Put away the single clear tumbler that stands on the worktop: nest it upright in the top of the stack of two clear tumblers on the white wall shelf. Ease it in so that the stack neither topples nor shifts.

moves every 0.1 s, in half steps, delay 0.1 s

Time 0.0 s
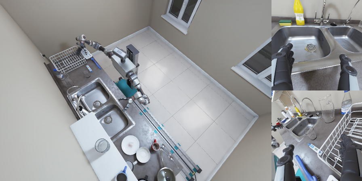C562 R333836561501542409406532513126t500425645i523574647m500574647r477574647e361881650 L478861387417541463458498591126t500576645i523426647m500426647r477426647e558913422

hold
R512498495504502504500t500505500i500495500m500495500r500495500
R531492489509504509500
R554486478515504512500
R569484470520506516500t500503500i500497500m500497500r500497500
R578488459520506518500i500499500m500499500r500499500
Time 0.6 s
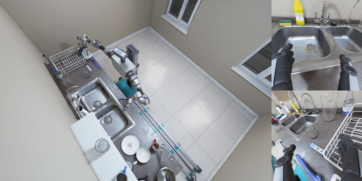C562 R341834558495550413405524518121t500430645i523568647m500568647r477568647e363875653 L478861387417541463458498591126t500576645i523426647m500426647r477426647e558913422

R581496449520506518500t500511503i500494501m500494501r500494501
R570510436518506514500t500501500i500500499m500500499r500500499
R552524426513506513500t500510502i500495501m500495501r500495501e555362508
R530536424511504511500t500497498i500501499m500501499r500501499e533386484
R509542431509502507500t500504501i500497501m500497501r500497501
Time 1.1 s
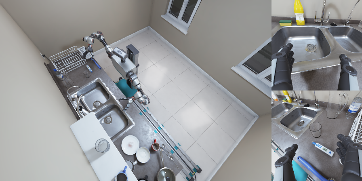C562 R358837541482562424404505527110t500437647i523564647m500564647r477564647e377838662 L478861387417540463458498591126t500576645i523426647m500426647r477426647e558913422

R494542440504500504500t500495498i500502499m500502499r500502499
R489538449502500504500
R486534459
R488528467
R491520475
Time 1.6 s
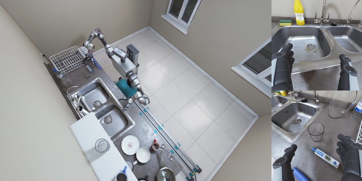C562 R357848527479565427404500528115t500433645i523566646m500566646r477566646e379819653 L478861387417541463458498591126t500576645i523426647m500426647r477426647e558913422

R492514483
R495508490
hold
hold
R500502498t500501500i500499500m500499500r500499500
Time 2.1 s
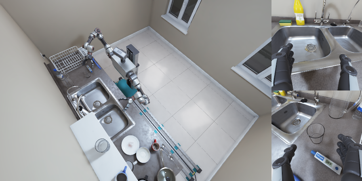C562 R355850524479565427404500528116t500432645i523566646m500566646r477566646e377817649 L478861387417541463458498591126t500576645i523426647m500426647r477426647e558913422

R496512484t500503500
R490526467t500509501i500496501m500496501r500496501
R487538453t500502500i500497500m500497500r500497500
R487544449t500503501i500497501m500497501r500497501
R487542451t500513502i500492501m500492501r500492501
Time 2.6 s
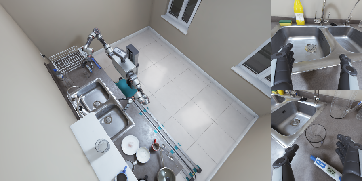C562 R353857516479565427404500528108t500437645i523563647m500563647r477563647e375812643 L478861387417541463458498591126t500576645i523426647m500426647r477426647e558913422

R487538455t500502500i500496500m500496500r500496500
R488534463t500506499
R491528471t500498498i500497499m500498499r500498499
R494520479t500499499i500497500m500497500r500497500
R496512484t500500499i500496500m500496500r500496500
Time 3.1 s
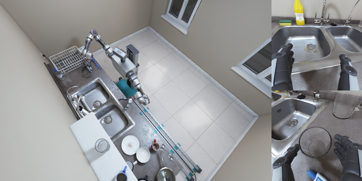C562 R350865506479565427404500528097t500443646i523557647m500558647r477558647e370805628 L478861387417541463458498591126t500576645i523426647m500426647r477426647e558913422

R497506492t500502500i500499500m500499500r500499500
Rt500508501i500496500m500496500r500496500
R500500500t500501500i500499500m500499500r500499500
Rt500504500i500498500m500498500r500498500
Rt500499500i500498500m500499500r500499500
Rt500505500i500493500m500493500r500493500
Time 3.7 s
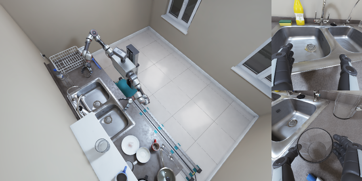C562 R350867504479565427404500528090t500446645i523553647m500553647r477553647e369804625 L478861387416541463458498591126t500576645i523426647m500426647r477426647e558913422

Rt500510500i500489500m500489500r500489500
Ri500488500m500489500r500489500
Rt500509500i500490500m500490500r500490500
Rt500495500i500495500m500495500r500495500
Rt500495500i500500499m500499500r500500499
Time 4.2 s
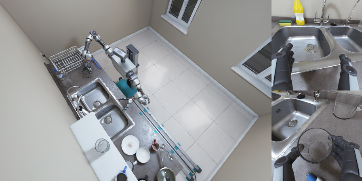C562 R350867504479565427404500528072t500453645i523541647m500543647r477542647e369804625 L478861387416541463458498591126t500576645i523426647m500426647r477426647e558913422

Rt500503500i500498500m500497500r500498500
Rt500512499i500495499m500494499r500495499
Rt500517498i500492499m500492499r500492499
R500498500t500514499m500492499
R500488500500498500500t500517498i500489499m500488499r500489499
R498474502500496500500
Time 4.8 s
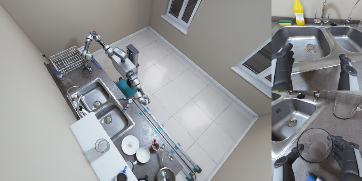C562 R350867504479565427404500528070t500454645i523538646m500541647r477539646e369804625 L478861387416541463458498591126t500576645i523426647m500426647r477426647e558913422

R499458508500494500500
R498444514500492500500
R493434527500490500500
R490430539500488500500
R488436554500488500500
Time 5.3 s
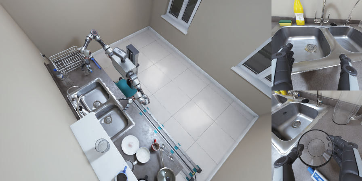C562 R349853508484565426402500521070t500454645i523536646m500541647r477537646e368811633 L478861387416541463459498591126t500576645i523426647m500426647r477426647e558913422

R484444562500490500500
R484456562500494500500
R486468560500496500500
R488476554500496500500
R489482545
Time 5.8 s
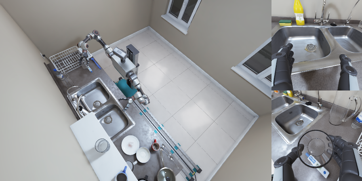C562 R345841525490565424401500513070t500454645i523536646m500541647r477537646e369823646 L478861387416540463459498591126t500576645i523426647m500426647r477426647e558913422

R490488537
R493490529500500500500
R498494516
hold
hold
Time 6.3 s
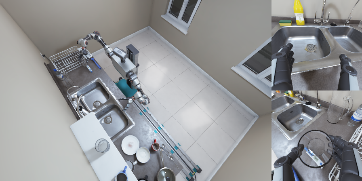C562 R343838532491565424401500512070t500454645i523536646m500541647r477537646e370831651 L478861387416541463458498591126t500576645i523426647m500426647r477426647e558913422

hold
R500476500510500501500
R500454500522500500500
R502444496528500499500
R501446494530500501500
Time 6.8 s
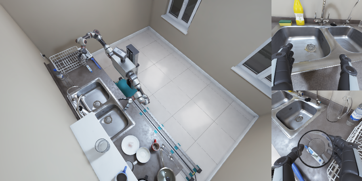C562 R343832533491572432401499512070t500454645i523536646m500541647r477537646e371822648 L478861387417541463458498591126t500576645i523426647m500426647r477426647e558913422

R502454496524500501500
R502462498516500500500
R500478500508500499500
R500492502504500500500
hold
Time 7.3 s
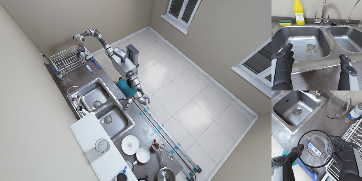C562 R343823532491583445401497512070t500454645i523536646m500541647r477537646e375806637 L478861387417541463458498591126t500576645i523426647m500426647r477426647e558913422

hold
R500498500
R500496500 L500496500
R500490500e502490500 L500490500e500490500
R500482500e500482502 L500484500e500484502
R502476500e500476502 L502478500e500478502
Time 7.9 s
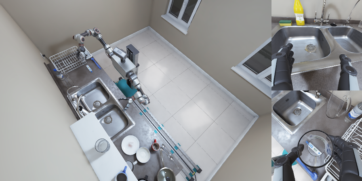C562 R343822532491583445401497512070t500454645i523536646m500541647r477537646e375805637 L478860387416541463458498591126t500576645i523426647m500426647r477426647e558912422

R502472500e500472502 L502474500e500474500
R500464500e500466502 L500466500e500466500
R500458500e500460500 L500460500e500460500
R500454502e502458500 L500454500e500456498
R500448502e502456498 L500450500e501450494
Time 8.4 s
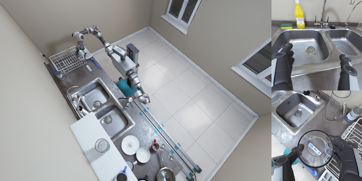C562 R343813532491583445401497512070t500454645i523536646m500541647r477537646e375796637 L478851387417541463458498591126t500576645i523426647m500426647r477426647e558903422

R500450500e502456498 L500452500e502452496
R500456500e502458500 L500456500e500458500
R500456500e500458500 L500458500e500458500
R500456500e500458500 L500458500e500460500
R502458500e500460502 L502460500e500460500
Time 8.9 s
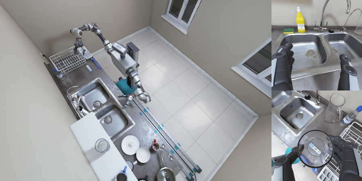C562 R343800532491583445401497512070t500454645i523536646m500541647r477537646e376784636 L477839387417541463458498591126t500576645i523426647m500426647r477426647e559890421

R502462500e500462502 L502462500e500464502
R500460500e500460502 L500462500e500462500
R500460502e500460502 L500462500e500462502
R500458502e500460502 L500458500e500460500
R500458500e500460502 L500460500e500460500
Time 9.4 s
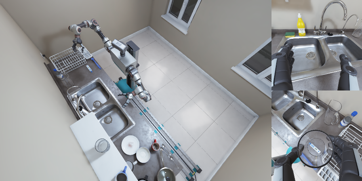C562 R343790532491583445401497512070t500454645i523536646m500541647r477537646e376773636 L478828387417541463458498591126t500576645i523426647m500426647r477426647e559879421

R500456500e502458500 L500458500e500458500
R502458500e502458500 L502460500e500460500
R502458500e500460502 L502460500e500460500
R500460500e500460502 L500462500e500462502
R500456500e500458500 L500458500e500458500
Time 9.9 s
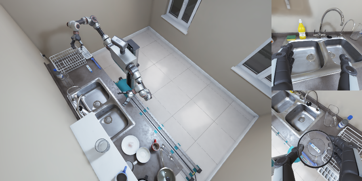C562 R343778532491583445401497512070t500454645i523536646m500541647r477537646e376762636 L478816387417541463458498591126t500576645i523426647m500426647r477426647e559868421

R500456500e500460500 L500458502e500458500
R500458500e500460502 L500460500e500460500
R500456502e502460502 L500458500e500458500
R502458502e502460502 L500458500e500458500
R502460500e500460502 L502460500e500462500
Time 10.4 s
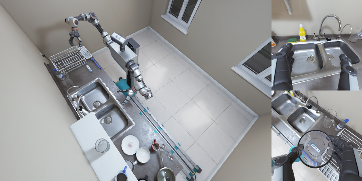C562 R343767532491583445401497512070t500454645i523536646m500541647r477537646e376751636 L478805387417541463458498591126t500576645i523426647m500426647r477426647e559857421

R500460500e500460500 L502462500e498464502
R500458500e500458500 L500460500e500460500
R500458500e500460502 L500460500e500460500
R500458500e500460500 L500458500e500460500
R500456500e500460500 L500458500e500458500
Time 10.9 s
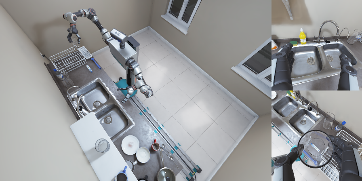C562 R343757532491583445401497512070t500454645i523536646m500541647r477537646e376739636 L478795387417541463458498591126t500576645i523426647m500426647r477426647e559846421

R502456500e502458500 L500458500e500458500
R502458500e502458502 L502460500e500460500
R500460500e500460502 L502460500e500462502
R500458502e500460502 L500460500e500460500
R500456502e500460502 L500458500e500458500
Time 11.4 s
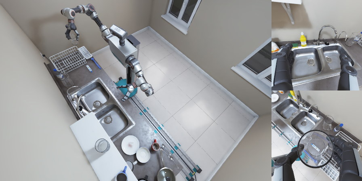C562 R343744532491583445401497512070t500454645i523536646m500541647r477537646e375728636 L478782387416541463458498591126t500576645i523426647m500426647r477426647e559834421

R500456500e500458500 L500456502e500458500
R502456500e500458500 L500458502e500458500
R502458500e502460502 L500462500e500460500
R500460500e502460502 L502462500e500462500
R500460500e500462502 L502462500e500462502
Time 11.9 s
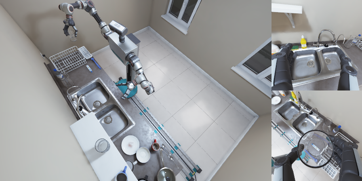C562 R343733532491583445401497512070t500454645i523536646m500541647r477537646e376717636 L478771387417541463458498591126t500576645i523426647m500426647r477426647e559823421

R500464500e498462502 L500466500e498466504
R500470500e498464504 L500472500e497472506
R500476502e498474504 L500478500e498478504
R502484502e500484502 L500484500e500484502
R502490500e500492500 L500490500
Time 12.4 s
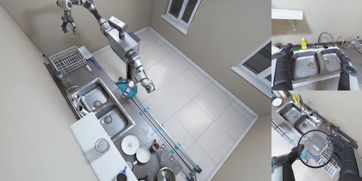C562 R343724532491583445401497512070t500454645i523536646m500541647r477537646e375707637 L478763387417541463458498591126t500576645i523426647m500426647r477426647e558814422

Re502496500
hold
hold
hold
B500501500
B500504503
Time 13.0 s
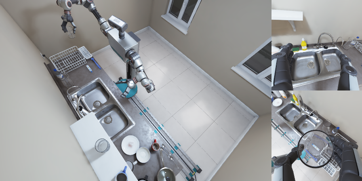C562 R343723532491583445401497512070t500454645i523536646m500541647r477537646e375706637 L478761387417541463458498591126t500576645i523426647m500426647r477426647e558813422

B500509506
B500514510
B500520513
B500526516
B501531519
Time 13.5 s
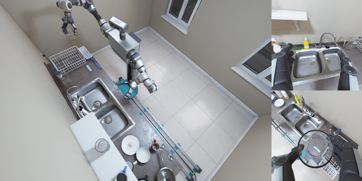C562 R347724524493583445400497509070t500454645i523536646m500541647r477537646e377706629 L485761383418541460456498590126t500576645i523426647m500426647r477426647e566813420

B502535523
B502540526
B503545529
B505549531
B507553534
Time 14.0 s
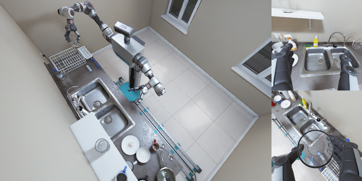C562 R362724495498583444400497500070t500454645i523536646m500541647r477537646e382706603 L513761367422541453448498585126t500576645i523426647m500426647r477426647e589813411

B508557536
B510560538
B513563539
B515565540
B518567542
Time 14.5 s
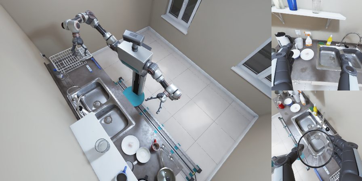C562 R385723455505583445401497487070t500454645i523536646m500541647r477537646e393706560 L551761347428541444438498578126t500576645i523426647m500426647r477426647e625813399

B521568543
B523569544
B525568544
B528567544
B530566543
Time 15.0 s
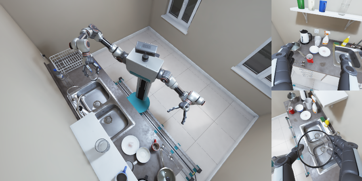C562 R419724403514583446404497471070t500454645i523536646m500541647r477537646e409706507 L600761323438541433426498567126t500576645i523426647m500426647r477426647e665813387

B531564543
B533561542
B534558541
B534556540
B535552538
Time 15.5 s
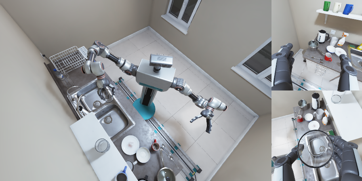C562 R461723348523583450411497455070t500454645i523536646m500541647r477537646e430706454 L653761302451541423415498553126t500576645i523426647m500426647r477426647e701813377

B535548536
B533544534
B531539532
B530535529
B528531527
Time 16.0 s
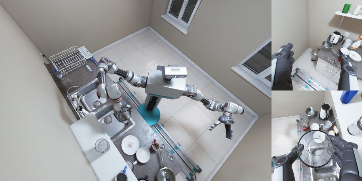C562 R492723312529583453417497444070t500454645i523536646m500541647r477537646e449706409 L688762291461541417409498542126t500576645i523426647m500426647r477426647e728813370

B525527524
B522523520
B519519517
B515515514
B511511511
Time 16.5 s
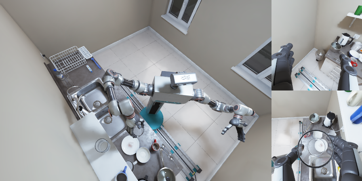C562 R516723286534583456423497436070t500454645i523536646m500541647r477537646e462706382 L714762284469541414405498532126t500576645i523426647m500426647r477426647e744813367

B508507507
B504504503
hold
hold
hold
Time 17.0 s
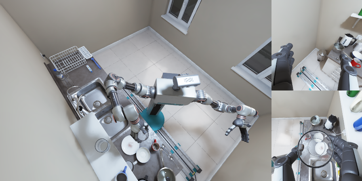C562 R522723280535583457425497434070t500454645i523536646m500541647r477537646e466706375 L720761283471541413405498530126t500576645i523426647m500426647r477426647e748813366

hold
hold
R500496498500502500500
R484486502500508500500
R464474506500516500500
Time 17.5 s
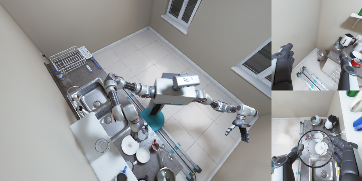C562 R522723281535583456424497435070t500454645i523536646m500541647r477537646e466706375 L720761283472541413405498530126t500576645i523426647m500426647r477426647e748813367

R447462514500522500500
R434456521500528500500
R426452526500532500500
R423450530500536502500
R421450531500536502500
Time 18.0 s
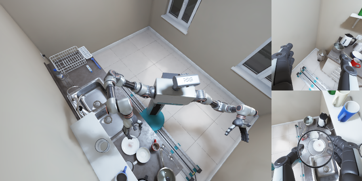C562 R506713284525583450412498453070t500454645i523536646m500541647r477537646e466705382 L719761283471540413405498530126t500576645i523426647m500426647r477426647e748813366

R421450531500536502500
R419450529500536502500
R420450525500536502500
R424454520500534500500
R429458518500532502500
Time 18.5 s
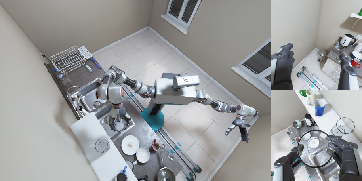C562 R486701291508583445402497482070t500454645i523536646m500541647r477537646e469702390 L720761283471540413405498530126t500576645i523426647m500426647r477426647e748813366

R439462513500528502500
R447468510500524502500
R454472507500520502500
R462478504500516502500
R474484501500512502500
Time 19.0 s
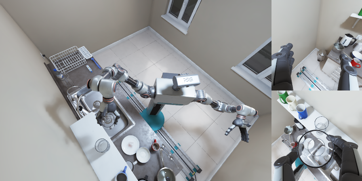C562 R467691296493583445400497509070t500454645i523536646m500541647r477537646e473697390 L720761283472541413405498530126t500576645i523426647m500426647r477426647e748813366

R484490500500508500500
R492494501
hold
hold
R500498500
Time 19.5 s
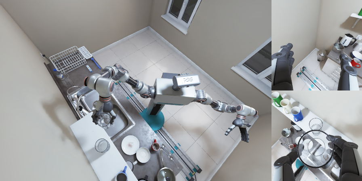C562 R463689296489583445401497515070t500454645i523536646m500541647r477537646e475696389 L720761283472541413405498530126t500576645i523426647m500426647r477426647e748813367

hold
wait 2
R498500482
R494500460
R490502441
R487502431
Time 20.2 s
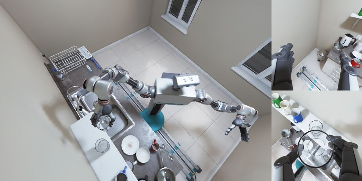C562 R461689290489583445401497515070t500454645i523536646m500541647r477537646e475695385 L719761283472540413405498530126t500576645i523426647m500426647r477426647e748813367

R486502429
R489502433
R490502441498502500500
R491500451
R492500461
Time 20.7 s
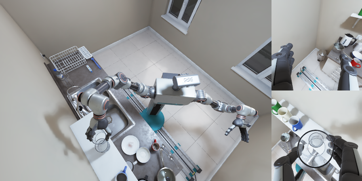C562 R458690273489583446401497516070t500454645i523536646m500541647r477537646e479693368 L720761283472541413405498530126t500576645i523426647m500426647r477426647e748813366

R494500466
R495498476
R497498486
R499498494
R500498498
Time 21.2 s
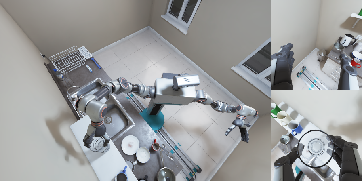C562 R456690264489583445401497516070t500454645i523536646m500541647r477537646e482694359 L720761283472541413405498530126t500576645i523426647m500426647r477426647e748813366

hold
hold
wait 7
R504504502
R504510504
R504516504
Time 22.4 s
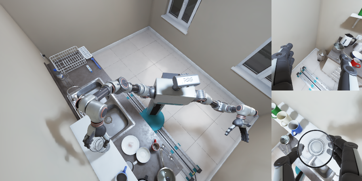C562 R457691264489583445401497516070t500454645i523536646m500541647r477537646e482694359 L720761283472541413405498530126t500576645i523426647m500426647r477426647e748813367

R502522504
R502524504
R502520502
R502518502
R502514502
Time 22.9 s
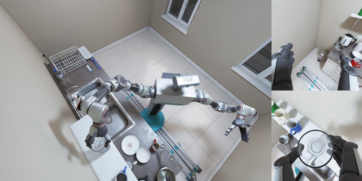C562 R457696265489583445401497516070t500454645i523536646m500541647r477537646e478695364 L719761283472541413405498530126t500576645i523426647m500426647r477426647e748813366

R502510502
R500508500
R500508500
R500508502
R500508502
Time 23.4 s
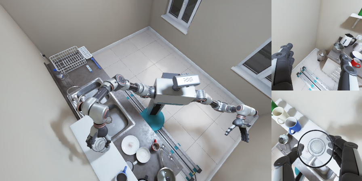C562 R457700264489583445401497516070t500454645i523536646m500541647r477537646e477696366 L720761283472541413405498530126t500576645i523426647m500426647r477426647e748813367

R500508502
R502508502
R502508502
R500508500
R500510500
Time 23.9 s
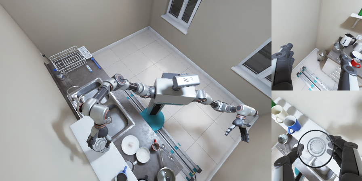C562 R457703265489583445401497516070t500454645i523536646m500541647r477537646e475697367 L720761283472541413405498530126t500576645i523426647m500426647r477426647e748813367

hold
hold
hold
hold
hold
R502502502
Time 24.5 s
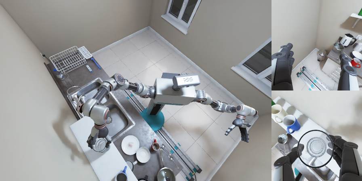C562 R457704265489583445401497516070t500454645i523536646m500541647r477537646e475698368 L720761283472541413405498530126t500576645i523426647m500426647r477426647e748813367

R500506502t500513500i500493499m500490499r500494499
Rt500504500i500498500m500497500r500498500
Rt500499500i500501500m500501500r500501500
Rt500499500i500502500m500502500r500502500
Rt500499500i500502500m500502500r500502500
Rt500498500i500503500m500502500r500503500
Rt500495500i500507500m500506500r500507500
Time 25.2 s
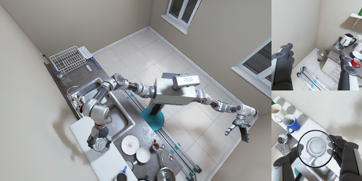C562 R457705265489583445401497516074t500451645i523538646m500543647r477539646e474698368 L720761283472541413405498530126t500576645i523426647m500426647r477426647e748813367

Rt500493500i500512500m500507500r500511500
Rt500495500
Rt500499500
Rt500502500
hold
Rt500500499i500502500m500502500r500502500
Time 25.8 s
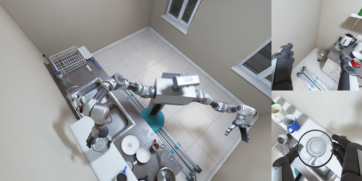C562 R457705265489583445401497516086t500446645i523550647m500549647r477549646e474698368 L720761283472541413405498530126t500576645i523426647m500426647r477426647e748813366

R503494506t500494500i500507500m500508500r500508500
R504486516t500488500i500513500m500513500r500513500
R505480530t500485500i500516500m500514500r500513500
R509476543t500489500m500511499r500511500
R512474557496500500500t500492500
R513472569492502501500t500495500
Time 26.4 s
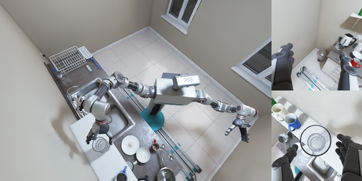C562 R459701271489583445401497516112t500435645i523566647m500564647r477564647e474697373 L720761283472541413405498530126t500576645i523426647m500426647r477426647e748813367

R514476579488502499500t500497500
R515482581486502499500t500499500m500501500
R514488577488502499500e475532571
R513492569490502499500
R512494557490502499500
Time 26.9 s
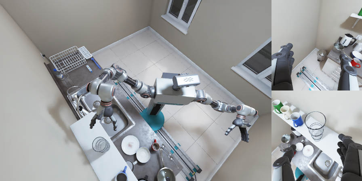C562 R463695291487576436402498518119t500431645i523568647m500567646r477567647e469702394 L720761283471540413405498530126t500576645i523426647m500426647r477426647e748813366

R511496551492502501500
R509496543496502500500
R508496535498500500500
R504498520
R501500506500500500500
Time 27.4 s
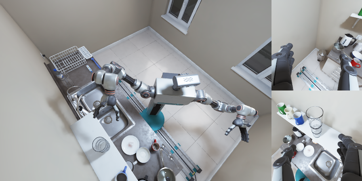C562 R465694304486571431402499520119t500431645i523568647m500568646r477567647e466709405 L720761283471540413405498530126t500576645i523426647m500426647r477426647e748813367

R500500498
hold
hold
hold
hold
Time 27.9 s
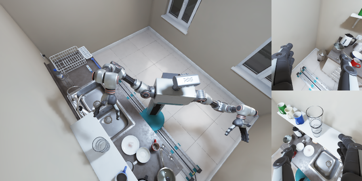C562 R465694305486571431402499520119t500431645i523568647m500568646r477567647e466709406 L720761283472541413405498530126t500576645i523426647m500426647r477426647e748813367

hold
hold
hold
hold
hold
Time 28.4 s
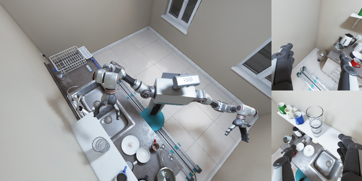C562 R465694305486571431402499520119t500431645i523568647m500568646r477567647e466709406 L720761283472541413405498530126t500576645i523426647m500426647r477426647e748813367

hold
hold
hold
hold
hold
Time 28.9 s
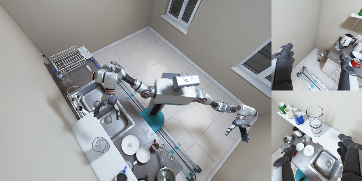C562 R466694305486571431402499520119t500431645i523568647m500568646r477567647e466709406 L720761283472541413405498530126t500576645i523426647m500426647r477426647e748813367

done
